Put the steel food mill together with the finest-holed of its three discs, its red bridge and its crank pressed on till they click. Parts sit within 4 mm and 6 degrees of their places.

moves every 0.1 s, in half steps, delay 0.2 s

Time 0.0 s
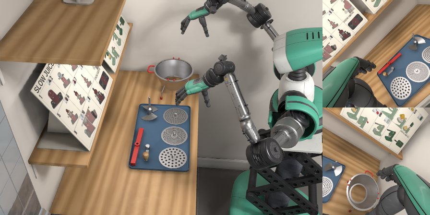C541 R540717632500600500404500529096t515488623i521606624m504606625r487607622l472604602e622714667 L533736528501600500596499471096t515512623i521394624m504394625r487393622l472396602e588737458

hold
B500503502
B502512509
L500500497 B503525518
B505538527
B505548535
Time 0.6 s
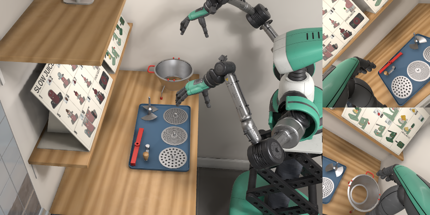C541 R539717630499600499404500527096t515488623i521606624m504606625r487607622l472604602e621714665 L533736525500600499596499473096t515512623i521394624m504394625r487393622l472396602e588737456

B506556541
B506561544
B506563545
B506562545
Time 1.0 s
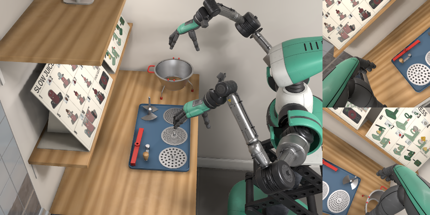C541 R524718596500600499401500517096t515488623i521606624m504606625r487607622l472604602e605714644 L529737491501600500598499483096t515512623i521394624m504394625r487393622l472396602e591737433

R503498500 B506559543
B505553539
B504545533
B504534525
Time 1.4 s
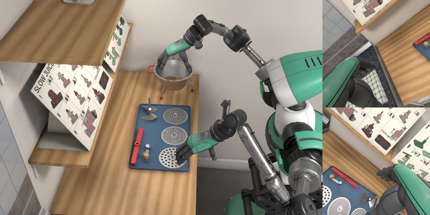C541 R512717554500600500400500505096t515488623i521606624m504606625r487607622l472604602e586714612 L530737451501600500600499495096t515512623i521394624m504394625r487393622l472396602e599737401

B503521515
hold
hold
hold
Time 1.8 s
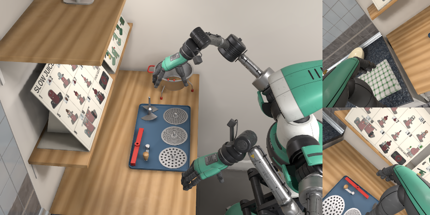C541 R508717532500600500400500498096t515488623i521606624m504606625r487607622l472604602e577714592 L533737431501600501600499501096t515512623i521394624m504394625r487393622l472396602e607737382

hold
hold
hold
hold
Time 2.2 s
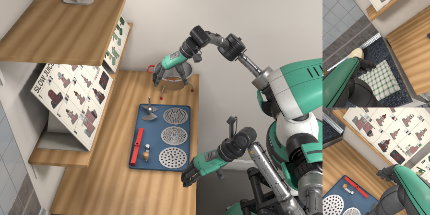C541 R509717535500600499400500498096t515488623i521606624m504606625r487607622l472604602e577714593 L533736433501600500600499501096t515512623i521394624m504394625r487393622l472396602e606737383

hold
hold
hold
R501502499
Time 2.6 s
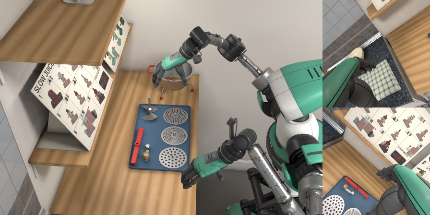C541 R509717534500600499400500498096t515488623i521606624m504606625r487607622l472604602e577714592 L533736433501600500600499501096t515512623i521394624m504394625r487393622l472396602e606737383

R500512500t500506501i500494501m500494500r500494500l500496502
R501524504t500511501i500489501m500488500r500488500l500491504
R502544514t500511501i500488501m500488500r500488500
R506560522t500512500i500488500m500488500r500488500
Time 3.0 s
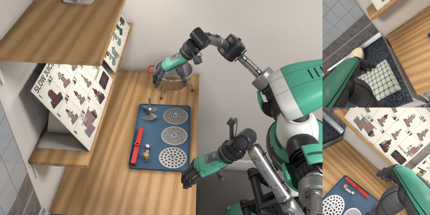C541 R509720535500600499400500498090t515494624i521599626m504600625r488600622l472600605e577715594 L533736432501600500600499501096t515512623i521394624m504394625r487393622l472396602e606737383

R507572532t500512500i500489500m500488500r500488500l501495503
R508576536t500512500i500489500m500488500r500488500l501490503
R509578537t500512500i500489500m500488500r500488500l500485502e520536549
R509576537t500511500i500489500m500488500r500488500l500485501e526536550
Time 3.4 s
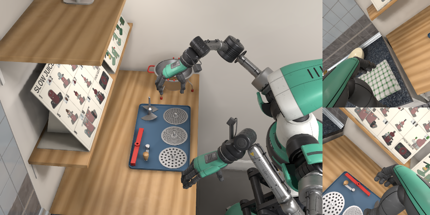C541 R510732539500600500400500499063t515507624i521585626m504586625r488586622l472593607e578721600 L533736433501600500600499501096t515512623i521394624m504394625r487393622l472396602e606737383

R511578539500502500500t500510500i500488500m500488500r500488500l500488500e527534545
R511578539t500509500i500489500m500489500r500493500l500488500
R509578537t500509500i500494500m500495500r500495500l500495500
R508580536t500503500i500497500m500497500r500496500l500496500
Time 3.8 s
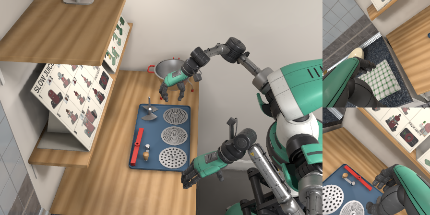C541 R512748547500600500400500499035t515520624i521571626m504571625r488571622l472575609e583729611 L533736433501600500600499501096t515512623i521394624m504394625r487393622l472396602e606737383

R507582534t500503500
R508580533t500506498i500495499m500497499
R508580530t500502500i500499500m500499500
R507582529500502500500
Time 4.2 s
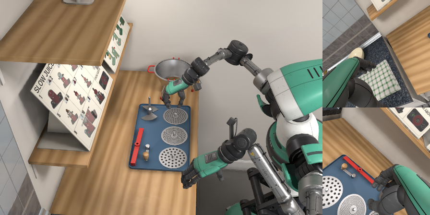C541 R513764554500600500400500499024t515526624i521566626m504566625r488566622l472569609e588737618 L533736433501600500600499501096t515512623i521394624m504394625r487393622l472396602e606737383

R506584524i500502500
R506584522e520524514
R505586517e519522512
R503584516e518520511
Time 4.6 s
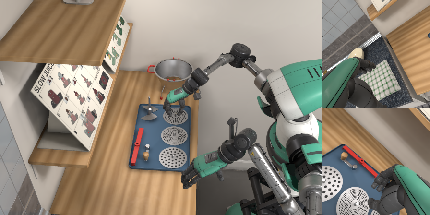C541 R515784560500600500400500500022t515528625i521565625m504566625r488566622l472569609e595745624 L533736433501600500600499501096t515512623i521394624m504394625r487393622l472396602e606737383

R502580511
R502572509
R503558503
R500536500
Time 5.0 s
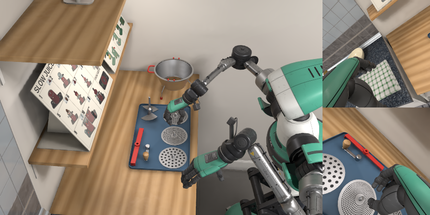C541 R515798563500600500400500500022t515528625i521566625m504566625r488566622l472569609e598748626 L533736433501600500600499501096t515512623i521394624m504394625r487393622l472396602e607736383

R500518500
hold
hold
hold
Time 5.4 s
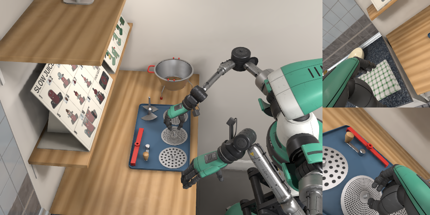C541 R515806563500600500400500500022t515528625i521566625m504566625r488566622l472569609e598751626 L533736433501600500600499501096t515512623i521394624m504394625r487393622l472396602e607736383

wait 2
R499510499
R499520499
R499530499500500497500
R497534500
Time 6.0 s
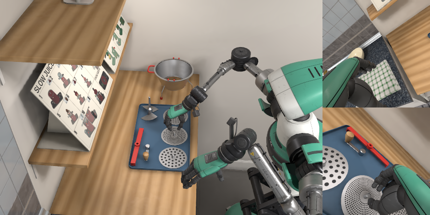C541 R515807563500600500400500500022t515528625i521566625m504566625r488566622l472569609e597752626 L533736433501600500600499501096t515512623i521394624m504394625r487393622l472396602e607736383

R500532500
R501524499
hold
R500504500
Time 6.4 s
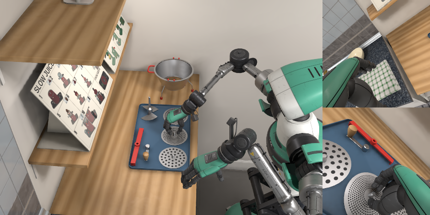C541 R515814563501600500400501500022t515528625i521566625m504566625r488566622l472569609e596753625 L533736433501600500600499501096t515512623i521394624m504394625r487393622l472396602e607736383

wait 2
Rt500503500i500498500m500497500r500497500l500497500
Rt500506500i500495500m500495500r500495500l500495500
Rm500495500r500495500l500495500
Rt500505500i500495500m500495500r500495500l500495500
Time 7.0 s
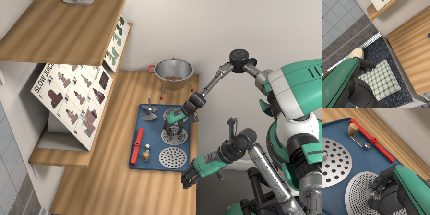C541 R515814563501600500400501500021t515528625i521565625m504565625r488565622l472568609e596753625 L533736433501600500600499501096t515512623i521394624m504394625r487393622l472396602e607736383

Rt500505500i500495500m500495500r500495500l500495500
Rt500505500i500495500m500494500r500495500l500495500
Rt500505500i500495500m500494500r500494500l500495500
Rt500500499i500499500m500494500r500494500l500495500
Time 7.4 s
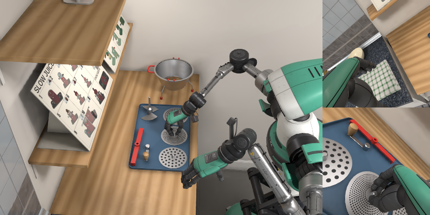C541 R515814563501600500400501500008t515535625i521559625m504558626r488559622l472561609e596753625 L533736433501600500600499501096t515512623i521394624m504394625r487393622l472396602e607736383

Rt500505498i500497499m500499499r500495500l500494500
Rt501510497i500496498m500499498
R503498500t501511497
R500484500i499496498
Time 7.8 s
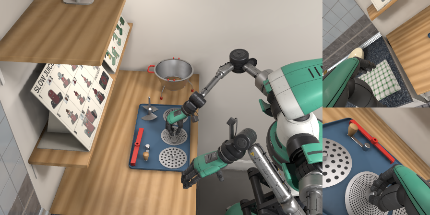C541 R515814563501600500400501500005t515536625i521557626m504554626r488551622l472554609e596753625 L533736433501600500600499501096t515512623i521394624m504394625r487393622l472396602e607736383

R501468501i499494498m500497498
R501444507
R500424518
R501412540
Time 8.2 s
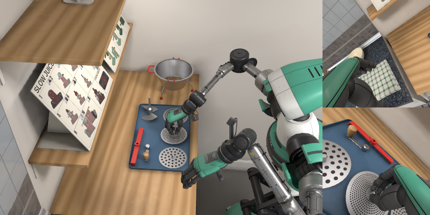C541 R515811563501600500400501501003t515538624i521558625m504556625r488550622l472552609e597753625 L533736433501600500600499501096t515512623i521394624m504394625r487393622l472396602e607736383

R501412558500502500500t500510497i500493498m501496499
R502418574t501511497i500492498
R502426584t501511496
R502436592
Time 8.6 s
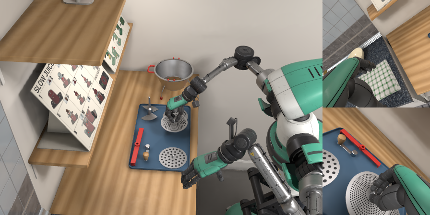C541 R515793572500600500400500501003t515538624i521557626m504555626r488550622l472552609e605749629 L533736433501600500600499501096t515512623i521394624m504394625r487393622l472396602e607736383

R502444595i499493497
R500450599500502500500
R501454603
R503458605
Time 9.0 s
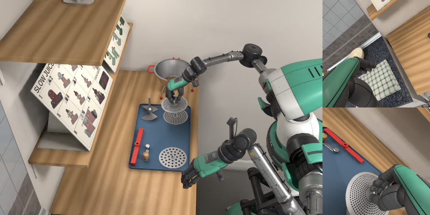C541 R516780591500600500400500501003t515538624i522556626m504556626r488550622l472552609e614749631 L533736433501600500600499501096t515512623i521394624m504394625r487393622l472396602e607736383

R503464605
R501468606
R501472606501502501500
R501476609
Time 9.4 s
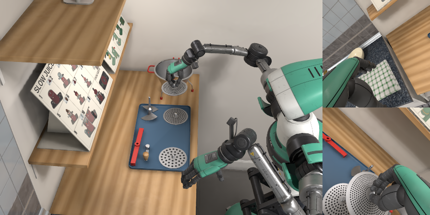C541 R517773609500600500400500502003t515538624i522557625m504556626r488550622l472552609e618750632 L533736433501600500600499501096t515512623i521394624m504394625r487393622l472396602e607736383

R501482609
R501490609
R502498608
R501514601
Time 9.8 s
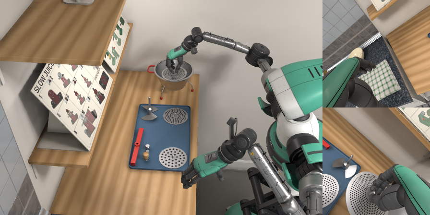C541 R517768632500600500400500503003t515538624i522557625m504556626r488550622l472552609e620749633 L533736433501600500600499501096t515512623i521394624m504394625r487393622l472396602e607736383

R501530588
R501540555
R502540523m500495497
R501526504
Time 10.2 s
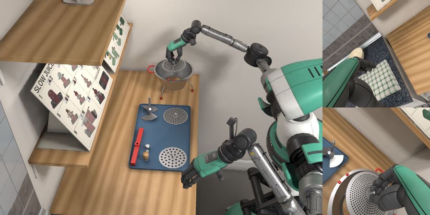C541 R518772654500600500400500503003t515538624i522557625m504556626r488550622l472552609e618750632 L533736433501600500600499501096t515512623i521394624m504394625r487393622l472396602e607736383

hold
hold
hold
hold
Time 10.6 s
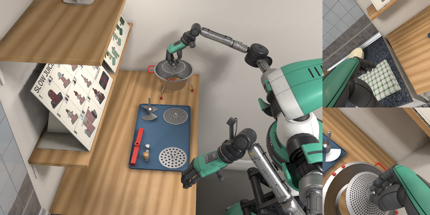C541 R518777656500600500400500503002t515538624i522557625m504555625r488550622l472552609e619750632 L533736433501600500600499501096t515512623i521394624m504394625r487393622l472396602e607736383

R501514499499500501500
R501532499498500504500
R503554500497500505500
R504568502498502507500
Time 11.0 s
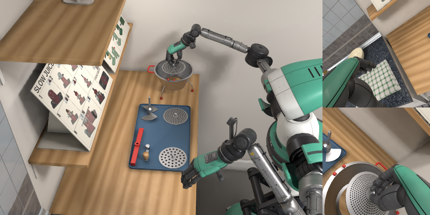C541 R518780655499600500400499503002t515538624i522557625m504555625r488550622l472552609e620751633 L533736433501600500600499501096t515512623i521394624m504394625r487393622l472396602e607736383

R503576500498500507500
R503576500
R500564500
R500550500
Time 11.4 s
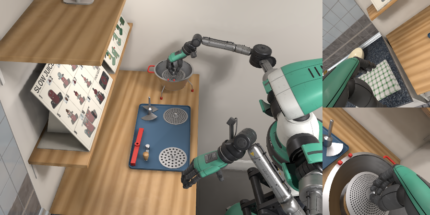C541 R518794656495600499400495503002t515538624i522557625m504555625r488550622l472552609e624752633 L533736433501600500600499501096t515512623i521394624m504394625r487393622l472396602e607736383

R500532500
R501520499
R503508500
Rt502510497i499492497
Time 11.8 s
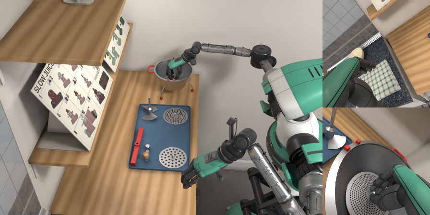C541 R518802656495600499400495503002t515538624i522557625m504555625r488550622l472552609e624752633 L533736433501600500600499501096t515512623i521394624m504394625r487393622l472396602e607736383

R500500500
hold
R500500500500502500500t501508498i499494498m500497499
R500500500500504500500t500503499i500498499m500499499
R500500500500506500500t500499500i500501500m500501500r500501500l500501500
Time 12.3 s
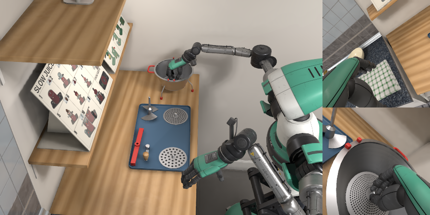C541 R518803656495600499400495503002t515538624i522556625m504555625r488550622l472552609e625752633 L533736433501600500600499501096t515512623i521394624m504394625r487393622l472396602e607736383

R500500500500506500500i500501500m500501500r500502500l500502500
R500496500500506500500t500498500i500502500m500502500r500503500l500503500
R500484500t500498500i500503500m500503500r500503500l500503500
R500466500t500495500i500506500m500507500r500507500l500507500
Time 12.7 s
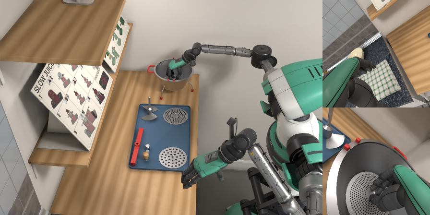C541 R518803656495600499400495507005t515536624i522558625m503556625r488552622l472553609e625752633 L533736433501600500600499501096t515512623i521394624m504394625r487393622l472396602e607736383

R497440497500502500500t500493500i500507500m500508500r500509499l500511500
R493420490i499504500r500509500l500509500
R482410468r500508500l501507500
R469412447500502497500
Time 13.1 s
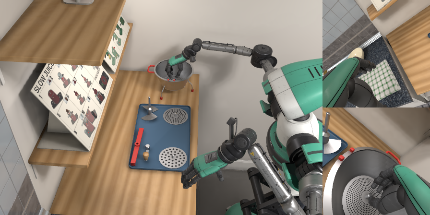C541 R518794655494600499401495509019t515530624i522565625m503564625r488560621l472563609e625752633 L533736433501600500600499501096t515512623i521394624m504394625r487393622l472396602e607736383

R456426430r500502500
R449440419502502496500l500501500
R445456412502502496500
R443468406e434490484
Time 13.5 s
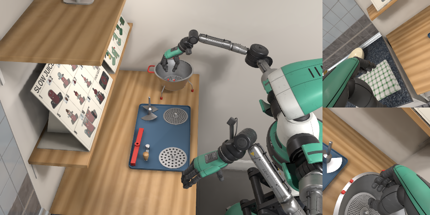C541 R511778644496600499401496510022t515528624i521565625m503565625r488566622l473568609e619751632 L533736433501600500600499501096t515512623i521394624m504394625r487393622l472396602e607736383

R442480405500502497500e436486479
R440488403500504497500e435486475
R440500403
R442510405501502499500
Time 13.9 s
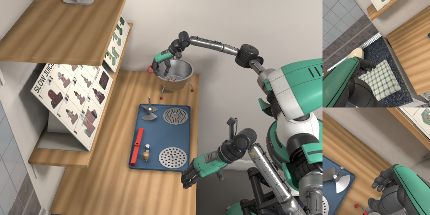C541 R499772625498600500401498512022t515528624i521565625m503565625r488566622l473568609e606749629 L533736433501600500600499501096t515512623i521394624m504394625r487393622l472396602e607736383

R447528413
R456546427
R474552456499500499500
R491548484
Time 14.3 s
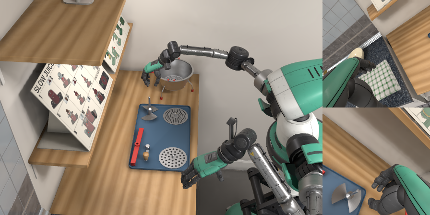C541 R486777605500600500401500513022t515528624i521565625m503565625r488566622l473568609e590748622 L533736432501600500600499501096t515512623i521394624m504394625r487393622l472396602e607736383

R500528500
hold
hold
hold
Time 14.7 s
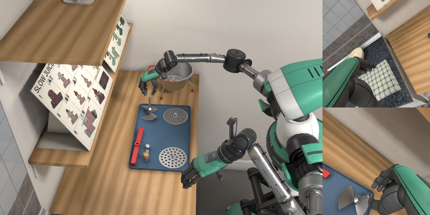C541 R485783603500600500401500513022t515528624i521565625m503565625r488566622l473568609e589750621 L533736433501600500600499501096t515512623i521394624m504394625r487393622l472396602e607736383

R500512500
R500528500501500501500
R501540499
R501540499
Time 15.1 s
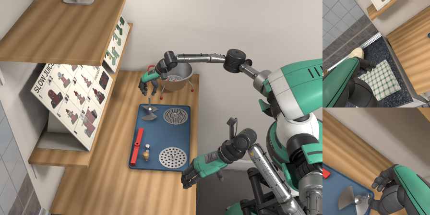C541 R485786603500600500401500513022t515528624i521565625m503565625r488566622l473568609e590751621 L533736432501600500600499501096t515512623i521394624m504394625r487393622l472396602e607736383

R501536501
R500528500
R501516499e504496502
hold
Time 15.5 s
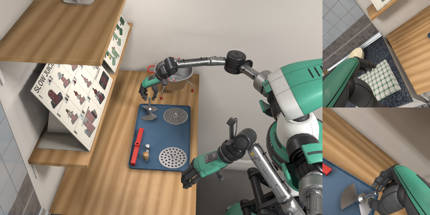C541 R485793603500600500401500513022t515528624i521565625m503565625r488566622l473568609e591753622 L533736433501600500600499501096t515512623i521394624m504394625r487393622l472396602e607736383

hold
R500500500
Rt500503500i500497500m501498500r500497500l500497500
Rt500505500i500495500m501495500r500495500l500495500
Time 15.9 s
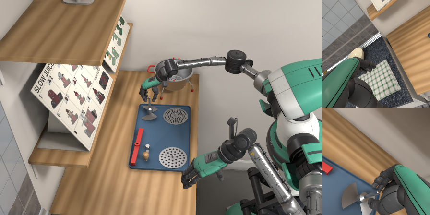C541 R485794603500600500401499513022t515528624i521565625m503565625r488566622l473568609e591752622 L533736433501600500600499501096t515512623i521394624m504394625r487393622l472396602e607736383

Rt500505500i500495500r500495500l500495500
Rt500505500i500495500m500495500r500495500l500495500
Rt500504500i500495500m500495500r500495500l500495500
Rt500504500i500494500m500495500r500495500l500495500
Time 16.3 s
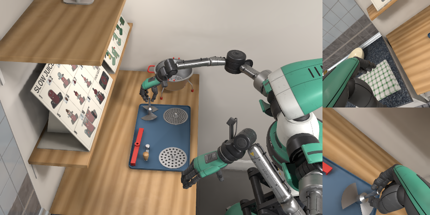C541 R485794603500600500401500513011t515534624i521559626m504560625r488560622l472562609e591752622 L533736433501600500600499501096t515512623i521394624m504394625r487393622l472396602e607736383

Rt500505500i500494500m500495500r500495500l500495500
Rt500503500i500494500m500495500r500495500l500495500
Rt500501499i500498499m499500500r500495500l500495500
Rt501506498i500496498m500499499r500495500l500495500
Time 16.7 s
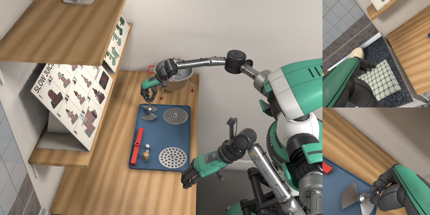C541 R485794603499600500401499513003t515537625i521554626m504555626r487554622l472556609e591752622 L533736433501600500600499501096t515512623i521394624m504394625r487393622l472396602e607736383

Rt501511496i500495497m500498498
Rt501509498i500500499m500499499
R500496500t501509498m500496499r500498500l500498500
R500482500t501507498
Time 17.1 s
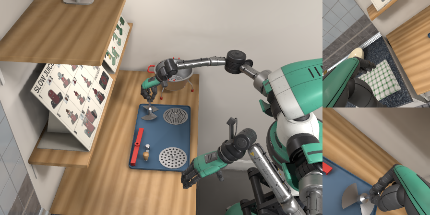C541 R485794603500600500401500513000t515538624i521548625m504556625r487549622l472551609e591752622 L533736433501600500600499501096t515512623i521394624m504394625r487393622l472396602e607736383

R500464500m501494498
R503436503
R505412506
R509392516t500507498i500502500
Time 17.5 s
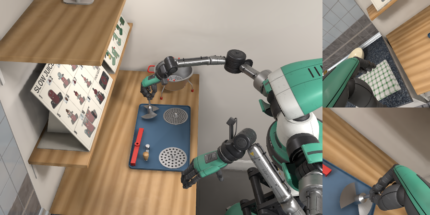C541 R485790603500600500401500513000t515539624i521549625m504556626r487548622l472549609e591752622 L533736433501600500600499501096t515512623i521394624m504394625r487393622l472396602e607736383

R516388526t500508498m500494497
R525390540t500509497i500501500m500493497
R533398551
R540410566e519472510
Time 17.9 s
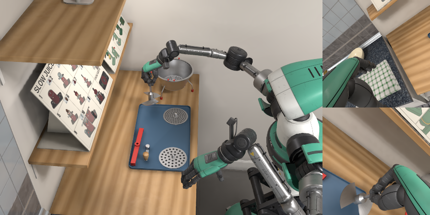C541 R488766608499600500401499513000t515539624i521548625m503556626r487548622l472549609e590746621 L533736433501600500600499501096t515512623i521394624m504394625r487393622l472396602e607736383

R545424578t500508498i500498499m501495497e525476513
R552440588e529484514
R557458594e534492517
R560478600
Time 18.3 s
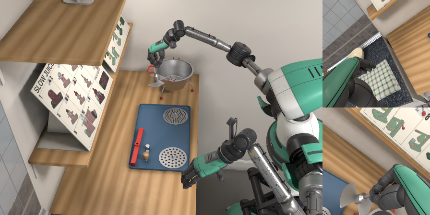C541 R496751621499600500401499513000t515538625i521547624m504556626r487548622l472549609e594742623 L533736433501600500600499501096t515512623i521394624m504394625r487393622l472396602e607736383

R561496601
R560516600t502510497
R556536592500500497500
R547562576
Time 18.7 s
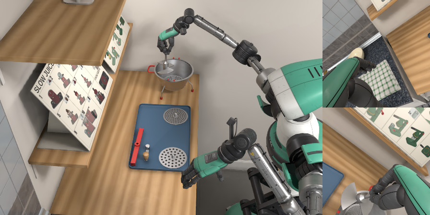C541 R510749643499600500401499513000t514538625i521547624m504556626r487548622l472549609e604743628 L533736433501600500600499501096t515512623i521394624m504394625r487393622l472396602e607736383

R535576557
R520574531
R508556512
R500530500
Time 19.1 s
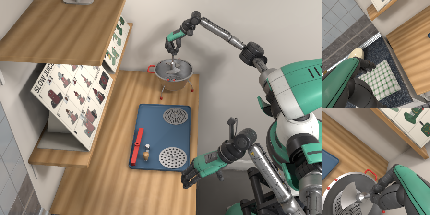C541 R517761655501600500401501513000t514538625i521547624m504556626r487548622l472549609e612747631 L533736433501600500600499501096t515512623i521394624m504394625r487393622l472396602e607736383

hold
Rt501512496i500498499m500493497r500499500
hold
Rm501493498
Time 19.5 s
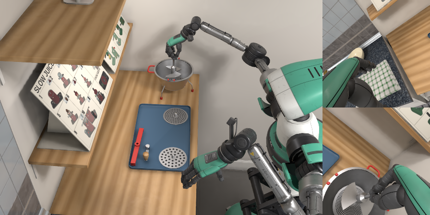C541 R517767656501600500401501513000t514538625i521547624m504556626r487547622l472549609e615749632 L533736433501600500600499501096t515512623i521394624m504394625r487393622l472396602e607736383

hold
R501508499
R500522497504500499500t501511497
R502536496506500497500
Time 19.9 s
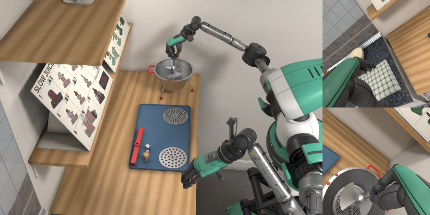C541 R517767656501600500401501513000t514538625i521547624m504556627r487547622l472549609e615749632 L533736433501600500600499501096t515512623i521394624m504394625r487393622l472396602e607736383

R502542496506500497500
R502542496
R500532497501500499500
R501524499
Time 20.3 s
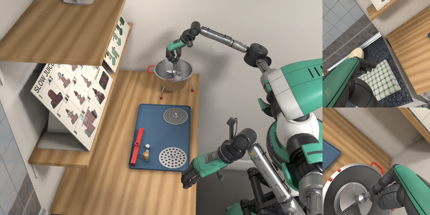C541 R517775655502600504401502513000t514538625i521546624m504555627r487547622l472549609e618750632 L533736433501600500600499501096t515512623i521394624m504394625r487393622l472396602e607736383

R501520499
R500526500
R500530503
R500526503
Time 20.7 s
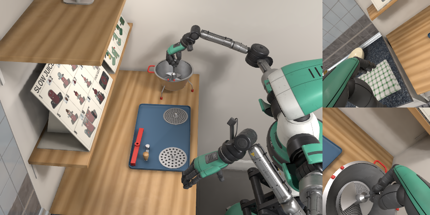C541 R518778655502600504401501513000t514538625i521546624m504555626r487547622l472549609e619750633 L533736432501600500600499501096t515512623i521394624m504394625r487393622l472396602e607736383

hold
hold
hold
hold
R501494501
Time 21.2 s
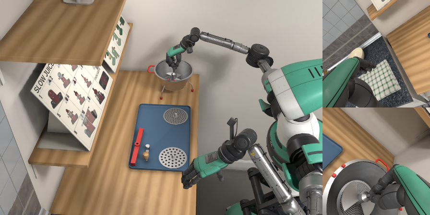C541 R518781655502600504401501513000t514538625i521546624m504555626r487547622l472549609e620751633 L533736432501600500600499501096t515512623i521394624m504394625r487393622l472396602e607736383

R501482501500500500500
R500480500
hold
hold
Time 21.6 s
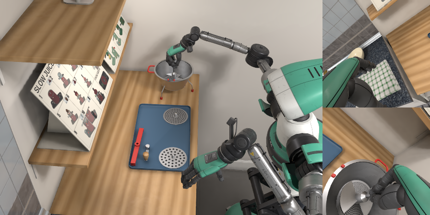C541 R518779655502600504401502513000t514538625i521546624m504555627r487547622l472549609e620751633 L533736433501600500600499501096t515512623i521394624m504394625r487393622l472396602e607736383

hold
R500506500508500503500
R500516500515500508500
R501520499516500509500
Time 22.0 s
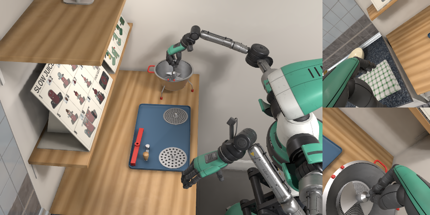C541 R518778655502600505401501513000t514538625i521546624m504555627r487547622l472549609e619751633 L533736433501600500600499501096t515512623i521394624m504394625r487393622l472396602e607736383

R501518499511500506500
R501518499
R500516500
R500516500
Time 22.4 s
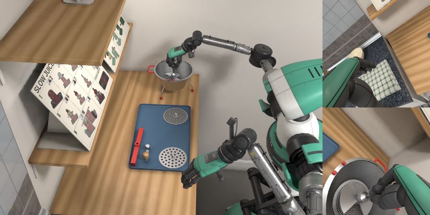C541 R518783655497599514401495513000t514538625i521546624m504555627r487547622l472549609e624751633 L533736433501600500600499501096t515512623i521394624m504394625r487393622l472396602e607736383

R500516500
R501510499
hold
hold
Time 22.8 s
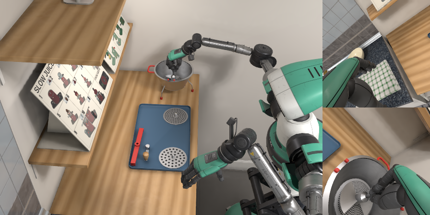C541 R517786655497599514401495513000t514538625i521546624m504555627r487547622l472549609e625751633 L533736433501600500600499501096t515512623i521394624m504394625r487393622l472396602e607736383

hold
R500500500501504501500t501506498i500499500m500496498
R500500500501506501500t501500500i500501500m500499500
R500500500501506499500t500499500m500501500r500501500l500501500
R500496500500506500500t500499500i500502501m500502500r500502500l500502500
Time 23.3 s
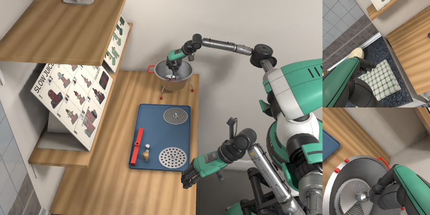C541 R518786655497599515401494515000t514537625i521546624m504555627r487547622l472549609e625751633 L533736433501600500600499501096t515512623i521394624m504394625r487393622l472396602e607736383

R500484500500504500500t500499500i500504502m500503500r500503500l500503500
R500466497500502500500t500498500m500503500r500504500l500504500
R491450478t501494500i500515501m500507499r500511500l500510500
R481444455t501489499i500520500m500511498r500514500l500516500
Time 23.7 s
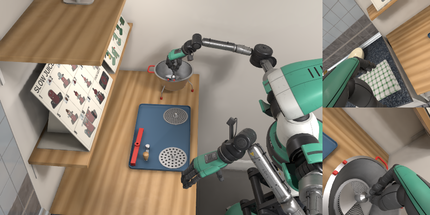C541 R518784655497599515402495518003t514535625i521548625m504558627r487549622l472552609e625751633 L533736433501600500600499501096t515512623i521394624m504394625r487393622l472396602e607736383

R469460423497500500500t501486499i500520500m500514499r500517500l500519500
R461480403496500498500t501491499m500508500r500511500
R456498394496498498500m500503500r500510500l501507500
R455504393496498498500r500505500e449492492
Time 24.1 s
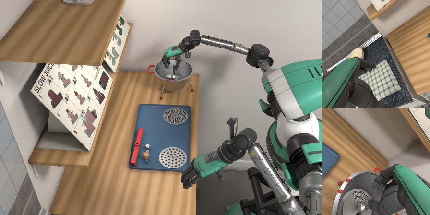C541 R513775644497599514402495518032t515523625i521569625m504571625r487566622l472570610e620751633 L533736433501600500600499501096t515512623i521394624m504394625r487393622l472396602e607736383

R456508391r500503500e447490486
R456508391496500498500e444490483
R456514391496498498500
R455516393494498500500t500501500
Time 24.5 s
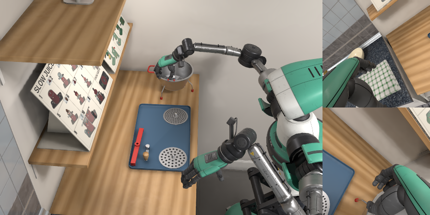C541 R502776619499599511402497517036t515521624i521572626m504572625r487573622l473575610e607749629 L533736433501600500600499501096t515512623i521394624m504394625r487393622l472396602e607736383

R456518394494498500500
R456520394494498500500
R456520394494498500500
R458522393e433498455
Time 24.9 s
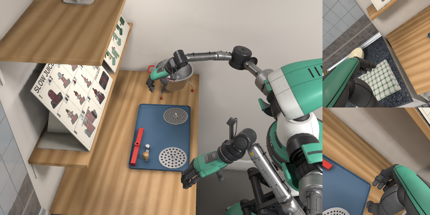C541 R494779600499600508401498516035t515521624i521572626m504572625r487573622l473575610e597749625 L533736433501600500600499501096t515512623i521394624m504394625r487393622l472396602e607736383

R458526396494500500500e435496451
R458528396
R458530396496498501500
R458534396496498501500
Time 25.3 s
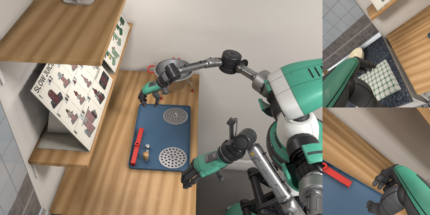C541 R485784578500600504401499516035t515522624i521572626m504572625r487573622l473575610e583749617 L533736432501600500600499501096t515512623i521394624m504394625r487393622l472396602e607736383

R459540400
R461546403497498500500e451510431
R464556412497498500500
R469564426
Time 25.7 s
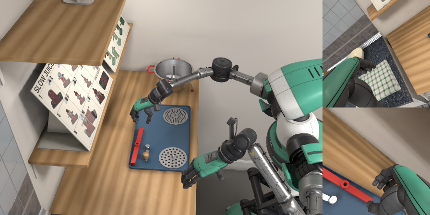C541 R476792557500600502401500515035t515522624i521572626m504572625r487573622l473575610e571751604 L533736433501600500600499501096t515512623i521394624m504394625r487393622l472396602e607736383

R483566457
R494554484
R500530500
hold
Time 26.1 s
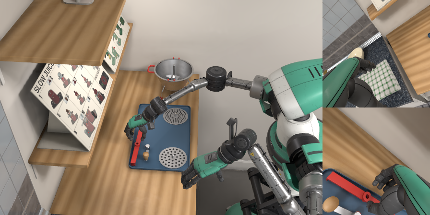C541 R470806544500600501401500514035t515522624i521572626m504572625r487573622l473575610e564756591 L533737432501600500600499501096t515512623i521394624m504394625r487393622l472396602e607736382

hold
hold
R501510499
R501522499497500500500
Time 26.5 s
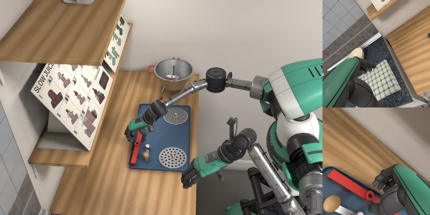C541 R471807544500600501401500514035t515522624i521572626m504572625r487573622l473575610e564757591 L533736433501600500600499501096t515512623i521394624m504394625r487393622l472396602e607736383

R503528500
R501522501
R501514499
hold
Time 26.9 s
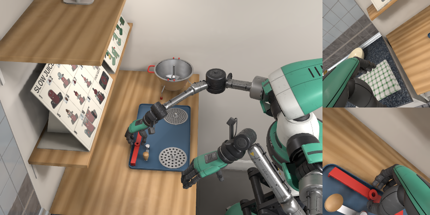C541 R471812544500600500401500514035t515522624i521572626m504572625r487573622l473575610e564759591 L533736433501600500600499501096t515512623i521394624m504394625r487393622l472396602e607736382

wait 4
R500498500
hold
hold
R500498500t500504500i500494500m500495500r500495500l500496500
hold
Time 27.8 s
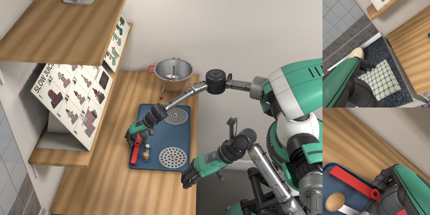C541 R471812544500600500401500514035t515522624i521572626m504572625r487573622l473575610e564759591 L533736433501600500600499501096t515512623i521394624m504394625r487393622l472396602e607736382

Rt500504500i500494500m500495500r500495500
Rt500504500i500494500m500495500r500495500l500495500
Ri500494500m500495500r500495500
Rt500503500i500494500m500495500r500495500l500495500
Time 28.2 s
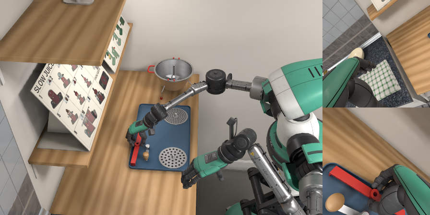C541 R471812544500600500401500514024t515526624i521564626m504566625r487566622l473570610e564759591 L533736433501600500600499501096t515512623i521394624m504394625r487393622l472396602e607736382

Rt500504500i500493500m500495500r500495500l500494500
Rt500501500i500498499m500499500r500494500l500493500
R501500501t500505498i500497498m500499499r500494500l500493500
Rt500510497i500496498
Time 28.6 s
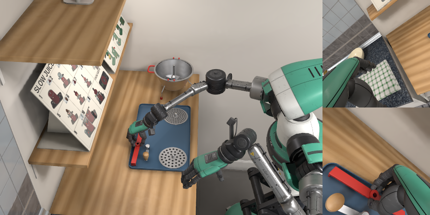C541 R471812544500600500401500514018t515527625i521560626m504562626r487561622l472563610e564759591 L533736433501600500600499501096t515512623i521394624m504394625r487393622l472396602e607736382

Rt501512497i499494498m500497499
hold
R500492500i499493498m500496499r500499500
R500478500m501495498l500499500
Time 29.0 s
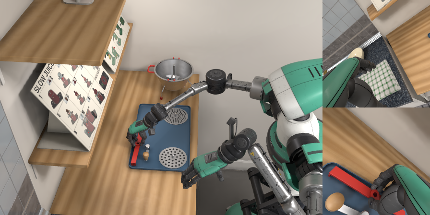C541 R471812544500600500401500514017t515529624i521560625m504563626r487556622l472558610e564759591 L533736433501600500600499501096t515512623i521394624m504394625r487393622l472396602e607736382

R504458507
R509438519e507470520
R518426541t500507499i500495499m500497499e516464536
R525424564t500508498
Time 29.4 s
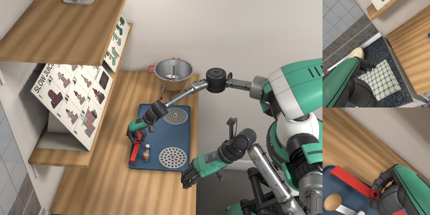C541 R472805546500600500401500514017t516529624i521560626m504562626r487555622l472557610e565756593 L533736432501600500600499501096t515512623i521394624m504394625r487393622l472396602e607736382

R531432580
R535438587t500509498i500494498
R537446590t500510497i500493497m500496498
R537450593
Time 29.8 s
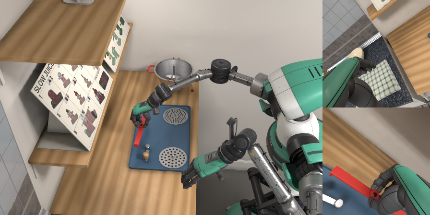C541 R476792558500600500401500514017t516529624i521560626m504562626r487555622l472557610e570752602 L533736433501600500600499501096t515512623i521394624m504394625r487393622l472396602e607736383

R537454593501502499500t500511497e552484552
R537456596i499494498e554484548
R540460596
R539460597
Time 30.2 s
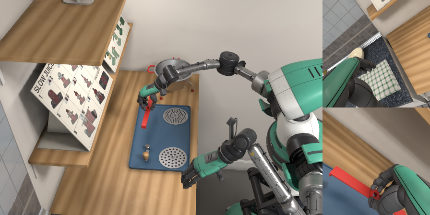C541 R485781579500600500401500515016t515529624i522559625m504562625r487555622l472557610e583748616 L533736433501600500600499501096t515512623i521394624m504394625r487393622l472396602e607736383

R539464597
R539464597
R540466599
R540468599500502500500
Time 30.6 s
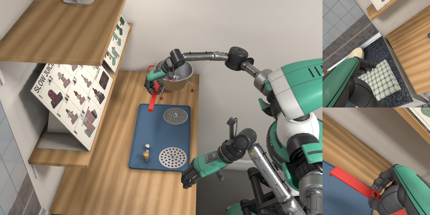C541 R494774599500600500401500515016t515529624i521559625m504562625r487555622l472557610e594748624 L533736433501600500600499501096t515512623i521394624m504394625r487393622l472396602e607736382

R541470600
R541472600
R541474600
R541478600
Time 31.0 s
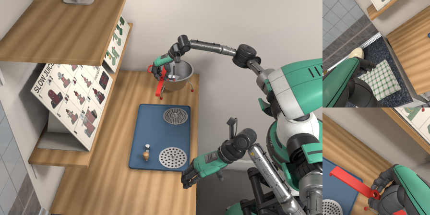C541 R501768617500600500401500516016t515529624i521559625m504562625r487555622l472557610e602748628 L533736433501600500600499501096t515512623i521394624m504394625r487393622l472396602e607736382

R540480601
R540484601500502497500
R540490599
R539500594
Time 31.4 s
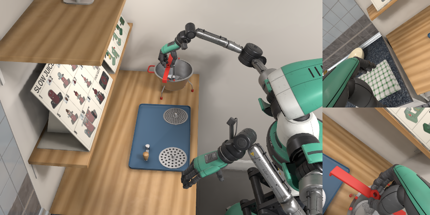C541 R511764640500600500401500516016t515529624i521559625m504562625r487555622l472557610e611748631 L533736433501600500600499501096t515512623i521394624m504394625r487393622l472396602e607736382

R530516575501500501500
R516530542
R508530515
R501516501
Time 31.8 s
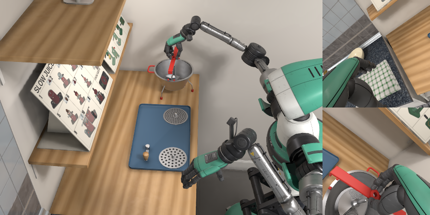C541 R517765655500600500401500517016t515529624i521559625m504562625r487555622l472557610e615749632 L533736433501600500600499501096t515512623i521394624m504394625r487393622l472396602e607736382

hold
hold
hold
R500502497496498501500
R500504497494496503500
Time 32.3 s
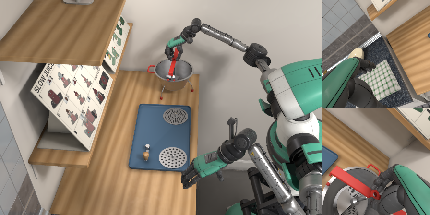C541 R517768656500600501401500517016t515529624i521559625m504562625r487555622l472557610e617749632 L533736433501600500600499501096t515512623i521394624m504394625r487393622l472396602e607736382

R501508499
R501510499499498501500
R500512500
R500512500
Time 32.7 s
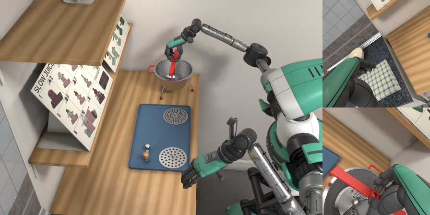C541 R517769655499600498401499515016t515529624i521559625m504562625r487555622l472557610e617749632 L533736433501600500600499501096t515512623i521394624m504394625r487393622l472396602e607736382

R500518500
R501522499
R501524499
R500524500
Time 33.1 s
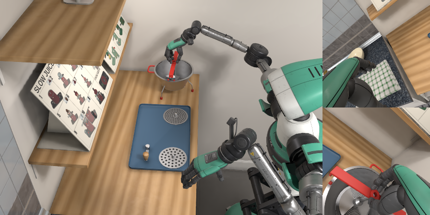C541 R517772655499600498401499514016t515529624i521559625m504562625r487555622l472557610e618750632 L533736433501600500600499501096t515512623i521394624m504394625r487393622l472396602e607736383

R500520500
R500514500
R500508500
hold
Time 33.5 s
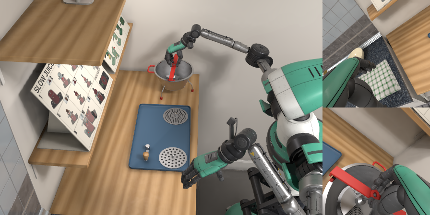C541 R517777655499600498401499514016t515529624i521559625m504562625r487555622l472557610e620750633 L533736433501600500600499501096t515512623i521394624m504394625r487393622l472396602e607736382

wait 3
R501500501
R501502501
R500504500
R500506500
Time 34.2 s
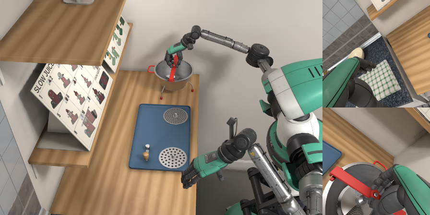C541 R517778655499600498401499514016t515529624i521559625m504562625r487555622l472557610e620750633 L533736433501600500600499501096t515512623i521394624m504394625r487393622l472396602e607736382

R500506500
R500504500
hold
hold
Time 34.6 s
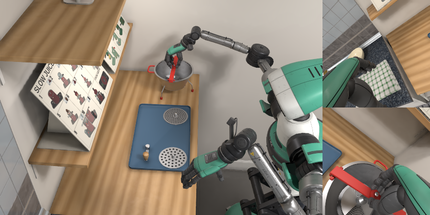C541 R517780655499600498401499514016t515529624i521559625m504562625r487555622l472557610e620751633 L533736433501600500600499501096t515512623i521394624m504394625r487393622l472396602e607736382

Rm501495498
hold
R500504500
R500508500
R503512500
R501512499
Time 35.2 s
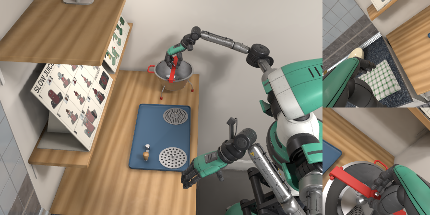C541 R517781655499600498401499514017t515529624i521559625m504562625r487555622l472557610e620751633 L533736433501600500600499501096t515512623i521394624m504394625r487393622l472396602e607736382

R501514499
R500520500
R500524500
R500528500
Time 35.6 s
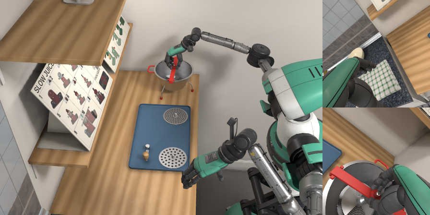C541 R517781655498600498401498514016t515529624i521559625m504562625r487555622l472557610e621751633 L533736432501600500600499501096t515512623i521394624m504394625r487393622l472396602e607736383

R500532500i500493498m500497499
R501536501
R497504503500500500500
R499504501497500497500 L496500504
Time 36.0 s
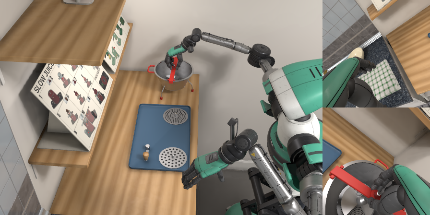C541 R517782655497600499401497515016t515529624i521559625m504562625r487554621l472557610e621751633 L534736432501600500600499501096t515512623i521394624m504394625r487393622l472396602e607736383

hold
hold
hold
hold
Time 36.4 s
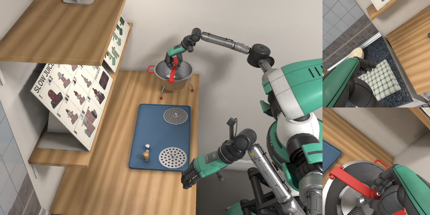C541 R517781655497600498401497515016t515529624i522558625m504562625r487555622l472557610e621751633 L533737432501600500600499501096t515512623i521394624m504394625r487393622l472396602e607736382

R499500501500500500500
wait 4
R500500500
hold
hold
hold
R500502500499496499500t500507498i499496499m500498499
R501504499497494497500t500501500i500499500m500499500
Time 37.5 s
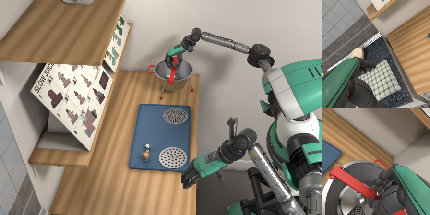C541 R517781655497600498401497515016t515529624i522559625m504562625r487555622l472557610e621751633 L533736433501600500600499501096t515512623i521394624m504394625r487393622l472396602e607736382

R501504499500492497500t500499500i500501500m500501500r500501500l500501500
R501502499t500498500i500501500m500501500r500502500l500502500
R500488500500496500500t500498500i500502500m500502500r500503500l500503500
R499472496t500497500i500503500m500503500r500504500l500503500
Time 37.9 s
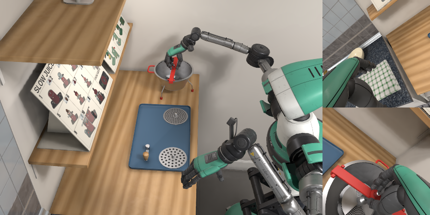C541 R517781655498600498401499511019t516528624i522560625m504563625r487555622l472557610e620751633 L533736433501600500600499501096t515512623i521394624m504394625r487393622l472396602e607736382

R494454478500498500500t500494500i500510500m500507500r500510500l500509500
R487448455t500496500r500513500l500512500
R479464425500498500500t500498500r500511500l500511500
R473486404501496499500l500507499
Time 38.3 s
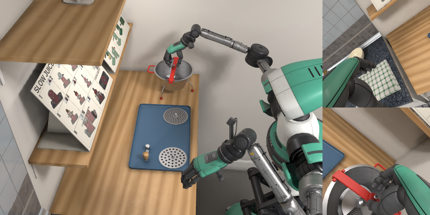C541 R516775653498600498400499509029t515523624i522567626m504569625r487563622l472564610e619750633 L533736433501600500600499501096t515512623i521394624m504394625r487393622l472396602e607736382

R469504391500494497500
R469510388l500501500
R469514391500496500500t500501500
R469516391500494500500
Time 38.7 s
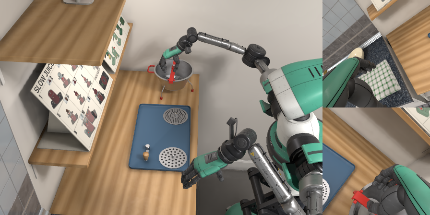C541 R511773633499600498400500506034t515522624i522571626m504571625r487571622l472573609e615750632 L533736432501600500600499501096t515512623i521394624m504394625r487393622l472396602e607736382

R469518391500494500500
R469520391500494500500e455500486
R469522391501494499500i499500500
R471522392
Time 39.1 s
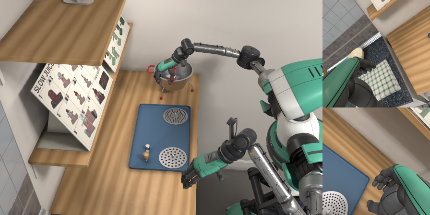C541 R504776611500600498400500503033t515523624i522571626m504571625r487571622l472573609e608751630 L533736433501600500600499501096t515512623i521394624m504394625r487393622l472396602e607736382

R472524391500496500500
R471526392500494500500
R471526392500494500500
R469528393500494500500
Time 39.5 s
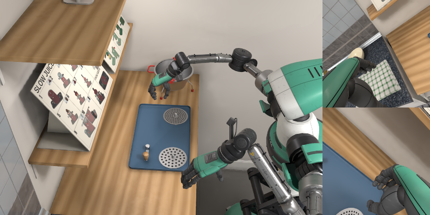C541 R497781588500600499400500499033t515523624i521571626m504571625r487571622l472573609e597752626 L533736433501600500600499501096t515512623i521394624m504394625r487393622l472396602e607736383

R472530394500496500500e437504454
R472532394500496500500e440504451
R470534395500496500500e441506446
R472542396500496500500
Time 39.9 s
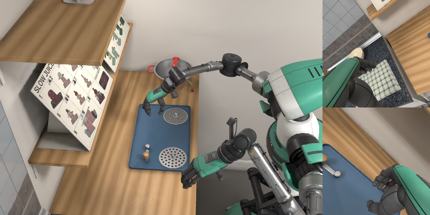C541 R491787566501600499400501496033t515523624i521571626m504571625r487571622l472573609e585754618 L533736433501600500600499501096t515512623i521394624m504394625r487393622l472396602e607736383

R473546404
R479554417500498500500
R487552447
R496546477
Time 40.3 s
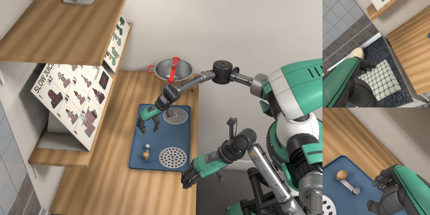C541 R485796546502600499400502494033t515523624i521571626m504571625r487571622l472573609e573756606 L533737432501600500600499501096t515512623i521394624m504394625r487393622l472396602e607736383

R500528497
hold
hold
hold
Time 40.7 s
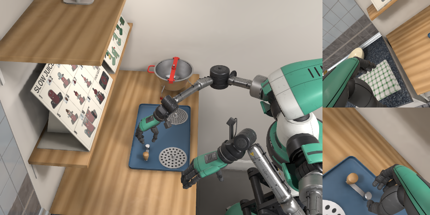C541 R484804541502600499400502493033t515523624i521571626m504571625r487571622l472573609e570760601 L533736433501600500600499501096t515512623i521394624m504394625r487393622l472396602e607736383

R499510501
R496524504500500503500
R497536503
R499540501501500501500e501510499
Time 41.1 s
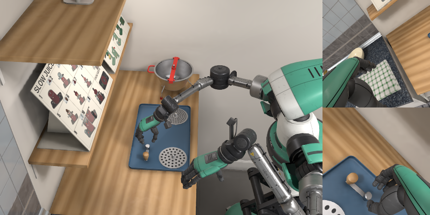C541 R483805541501600499400501493033t515523624i521571626m504571625r487571622l472573609e570760601 L533736432501600500600499501096t515512623i521394624m504394625r487393622l472396602e607736383

R499536499501500501500e500506497
R499526499
R501516501
hold
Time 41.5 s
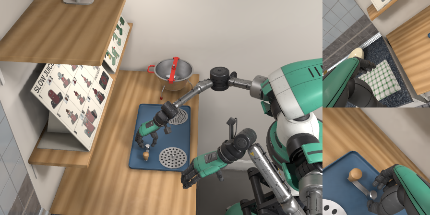C541 R483813541500600500400500493033t515523624i521571626m504571625r487571622l472573609e570763601 L533736433501600500600499501096t515512623i521394624m504394625r487393622l472396602e607736382

hold
R500498500
Rt500502500i500496500m500497500r500497500l500498500
Rt500504500i500494500m500495500r500495500l500495500
Ri500494500m500495500r500495500
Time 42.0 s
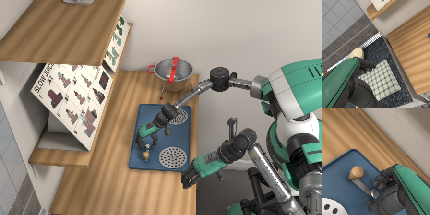C541 R483814542500600500400500493031t515523624i521570626m504570625r487570622l472573609e570763601 L533737432501600500600499501096t515512623i521394624m504394625r487393622l472396602e607736382

Rt499503501i500494500m500494500r500495500l500495500
Rt499503501i500494500m500494500r500495500l500494500
Rt500504500i500494500m500494500r500495500l500494500
Rt500506500i500494500m500494500r500495500l500494500
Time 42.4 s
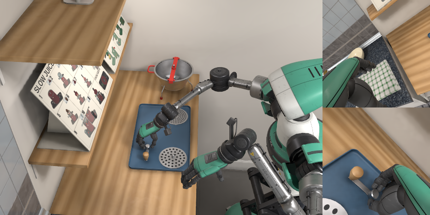C541 R483814542500600500400500493020t515527625i521562626m504563626r487564622l472566609e570763601 L533736433501600500600499501096t515512623i521394624m504394625r487393622l472396602e607736382

Rt500502499i500499499m500494499r500495500l500494500
Rt501506498i500496498m500499499r500493500l500493500
R500500500t501512497i500494498m500499499
R500498500t501514497
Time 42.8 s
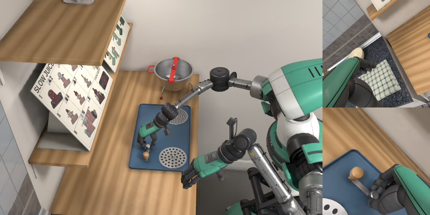C541 R483814542500600500400500493016t515528625i521559625m504559626r487557622l472558610e570763601 L533736432501600500600499501096t515512623i521394624m504394625r487393622l472396602e607736382

R500484500t501512497m501497498
R501468504i499492498m501496498
R507450526
R516440550i499491497m500495498
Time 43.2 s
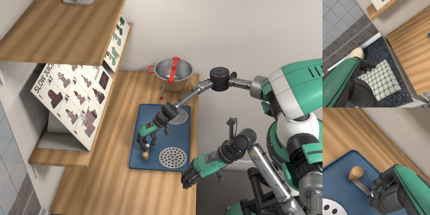C541 R483811542500600500400500493015t515531624i521560626m504561625r487554622l472555609e570762601 L533737432501600500600499501096t515512623i521394624m504394625r487393622l472396602e607736382

R523436576500502500500t500511497
R528438591
R530444599500504500500t501513496
R528448601t501515496i500491497e556476554
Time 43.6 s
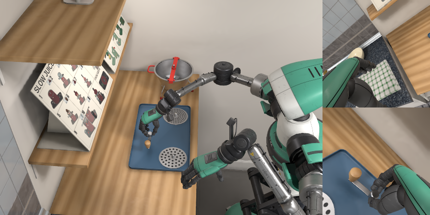C541 R487799556500600500400500494014t515530625i521559626m504560625r487554622l472555609e577758611 L533736433501600500600499501096t515512623i521394624m504394625r487393622l472396602e607736382

R530452602499504499500e557476548
R530452602
R530454602501502499500
R531456604501504499500
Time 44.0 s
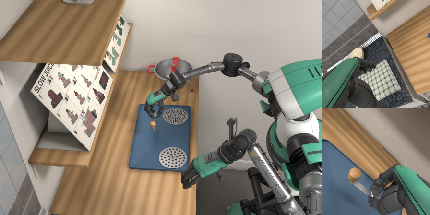C541 R493789576499600500400499496014t515530624i521559626m504560625r487554622l472555609e590754621 L533736432501600500600499501096t515512623i521394624m504394625r487393622l472396602e607736382

R531456604
R530458605500504500500
R530460605500504500500
R531460604
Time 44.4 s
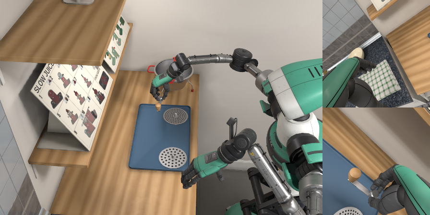C541 R500780597500600500400500499014t515531624i521559626m504560625r487554622l472555609e601752627 L533736433501600500600499501096t515512623i521394624m504394625r487393622l472396602e607736382

R532462605500504500500
R531464607
R531466607
R531466607501502499500
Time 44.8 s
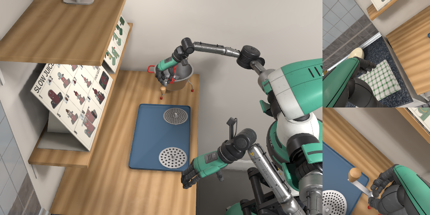C541 R506773616499600500400499501014t515531624i521559626m504560625r487554622l472555609e608751630 L533736433501600500600499501096t515512623i521394624m504394625r487393622l472396602e607736382

R531468607501504499500
R531474607
R531482607500502500500
R529494598
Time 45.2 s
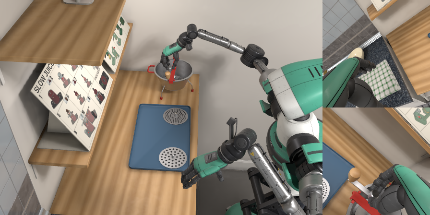C541 R513766641500600500400500503014t515531624i521559626m504560625r487554622l472555609e614750632 L533736433501600500600499501096t515512623i521394624m504394625r487393622l472396602e607736382

R519514566
R510530532
R502526509
hold
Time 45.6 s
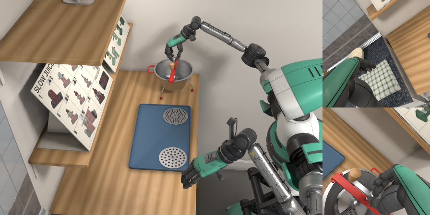C541 R518768655500600500400500503014t515531624i521559626m504560625r487554622l472555609e615750632 L533736433501600500600499501096t515512623i521394624m504394625r487393622l472396602e607736382

Rt502514496i499490496
hold
R500500500497500500500
R500506503486500505500
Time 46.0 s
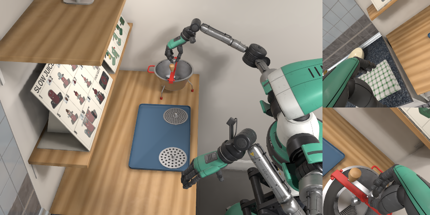C541 R518770655500600500400500503014t515530624i521559626m504560625r487554622l472555609e616750632 L533736432501600500600499501096t515512623i521394624m504394625r487393622l472396602e607736382

R501514504475500509500
R503518506477500507500
R501518501487500504500
R500520500
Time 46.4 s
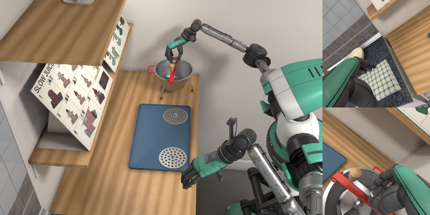C541 R518772656496599489400497504014t515530624i521559626m504560625r487554622l472555609e617750632 L533737433501600500600499501096t515512623i521394624m504394625r487393622l472396602e607736382

R500518500
R500510500
hold
hold
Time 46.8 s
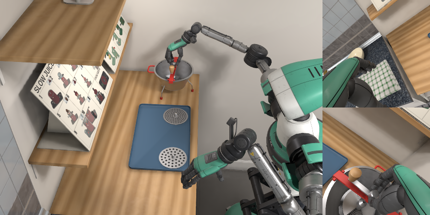C541 R518776656495599486400496503014t515530624i521559626m504560625r487554622l472555609e618751632 L533737432501600500600499501096t515512623i521394624m504394625r487393622l472396602e607736382

hold
hold
R501500499499500501500
R500502497
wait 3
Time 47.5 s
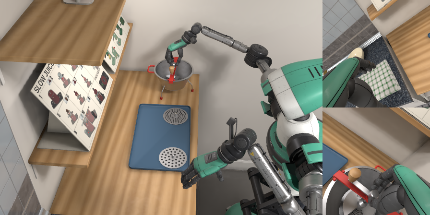C541 R518776656495599486400495504014t515530624i521559626m504560625r487554622l472555609e618751632 L533736433501600500600499501096t515512623i521394624m504394625r487393622l472396602e607736382

R500500500500498500500t501511497i499493498m500496499
R500500500500496500500t500504499i500497499m500499499
R500500500500494500500t500499500i500501500m500501500r500501500l500501500
R500498500501492499500t500499500i500501500m500501500r500502500l500502500
R500486500504496499500t500498500i500502500m500502500r500503500l500503500
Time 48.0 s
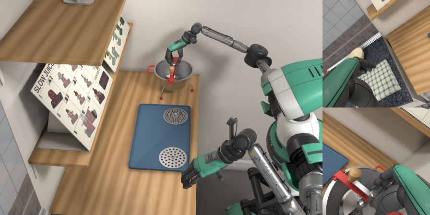C541 R518776655495599486400495502015t515530625i521560626m504560625r487554622l472555609e618751632 L533737432501600500600499501096t515512623i521394624m504394625r487393622l472396602e607736382

R497474500509498498500t500498500i500502500m500503500r500503500l500503500
R486472499513500496500t500495500i500507500m500506500r500507500l500507500
R476478500517500495500i500507499m500506500r500513500l499512500
R473494500517500495500t500498499i500505499r500510500l500511500
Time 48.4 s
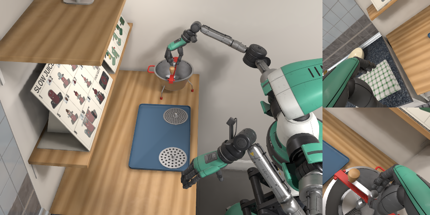C541 R517773656497599490400497499021t515527625i521563626m504563625r487557622l472559609e614751632 L533736433501600500600499501096t515512623i521394624m504394625r487393622l472396602e607736382

R477506502513500496500t500501500r500506500l501507500
R486516502t500501500
R496518501503500500500
R501522501
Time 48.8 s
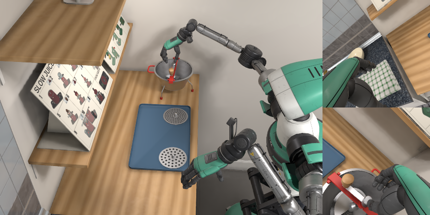C541 R512772656500600500400500499029t515524624i521569625m504569625r487568622l472571610e609751630 L533737432501600500600499501096t515512623i521394624m504394625r487393622l472396602e607736382

R501528501
R499534501
R496540504
R496540504t503497501
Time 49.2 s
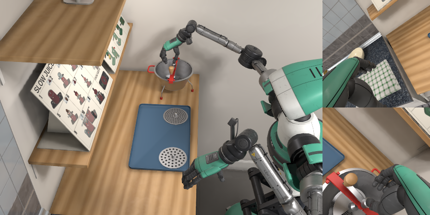C541 R513773656500600500400500499027t514527624i521569625m504569625r487569622l473571610e610751631 L534736432500600500600499501096t515512623i521394624m504394625r487393622l472396602e607736382

R496538504
R494526505t504496502
R494512505
R494490505t505495503
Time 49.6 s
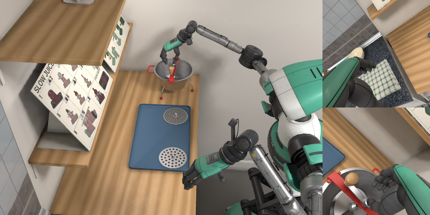C541 R513773656500600501400500499025t513528623i521569625m504569625r487569622l473571610e610751631 L534736432500600500600500501096t515512623i521394624m504394625r487393622l472396602e607736382

R497472503
R500468500t502498501
Rt499501499
Rt498502499
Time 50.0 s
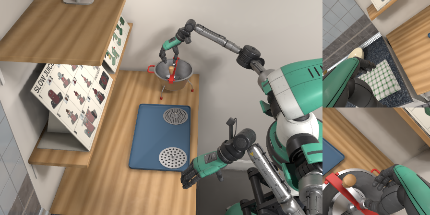C541 R512770656501600500400501499031t517523626i521569625m504569625r487569622l473571610e608750630 L533737433501600500600499501096t515512623i521394624m504394625r487393622l472396602e607736383

R500500500500500500500t498502499
R499498501t499498499i500503500m500503500r500503500l500503500
R499486501t499492499i500508500m500508500r500509500l500509500
R501468499t499486500i500513500m500513500r500513500l500514500
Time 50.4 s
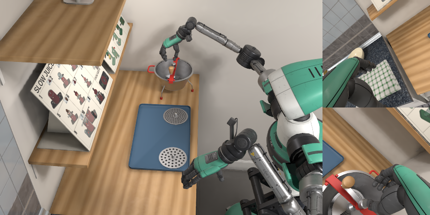C541 R512769656500600500400500499029t516525625i521569625m504569625r487569622l473571610e608750630 L533736432501600500600499501096t515512623i521394624m504394625r487393622l472396602e607736382

R509446495t500487500i500512500m501512500r500513500l500510500
R516430491r500508500l500506499
R532426482t500497500m500503500
R547432471l500502500
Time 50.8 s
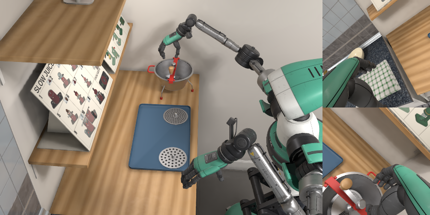C541 R513763656500600500400500499053t515512624i521581625m504581625r487581622l472584610e606749629 L533736433501600500600499501096t515512623i521394624m504394625r487393622l472396602e607736382

R560448465l500501500
R563462462
R551478470
R537486478
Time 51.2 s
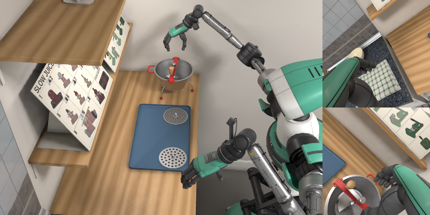C541 R521749651500600500400500499059t515509624i521584625m504584625r487585622l472587609e610747630 L533736432501600500600499501096t515512623i521394624m504394625r487393622l472396602e607736382

R518496490
hold
R500500500
hold
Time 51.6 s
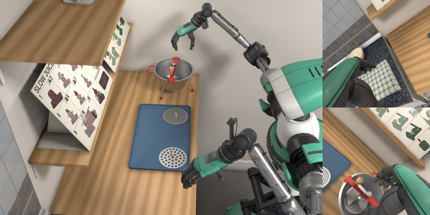C541 R529746646500600500400500499059t515509624i521584625m504584625r487585622l472587609e617747632 L533736432501600500600499501096t515512623i521394624m504394625r487393622l472396602e607736382

hold
hold
hold
hold
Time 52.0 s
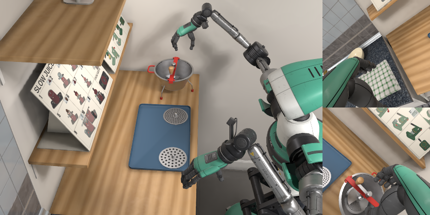C541 R529746646500600500400500499059t515509624i521584625m504584625r487585622l472587609e617747632 L533736433501600500600499501096t515512623i521394624m504394625r487393622l472396602e607736382

hold
hold
hold
hold
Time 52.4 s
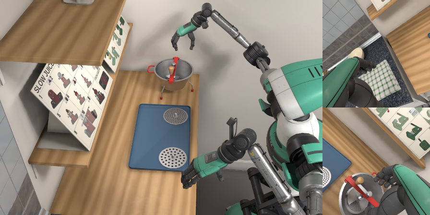C541 R529746646500600500400500499059t515509624i521584625m504584625r487585622l472587609e617747632 L533736433501600500600499501096t515512623i521394624m504394625r487393622l472396602e607736382

hold
hold
hold
hold
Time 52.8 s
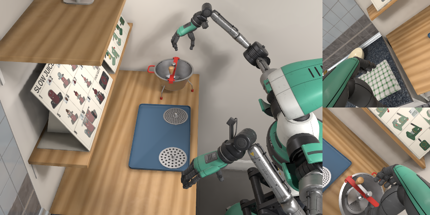C541 R529746646500600500400500499059t515509624i521584625m504584625r487585622l472587609e617747632 L533736433501600500600499501096t515512623i521394624m504394625r487393622l472396602e607736382

done
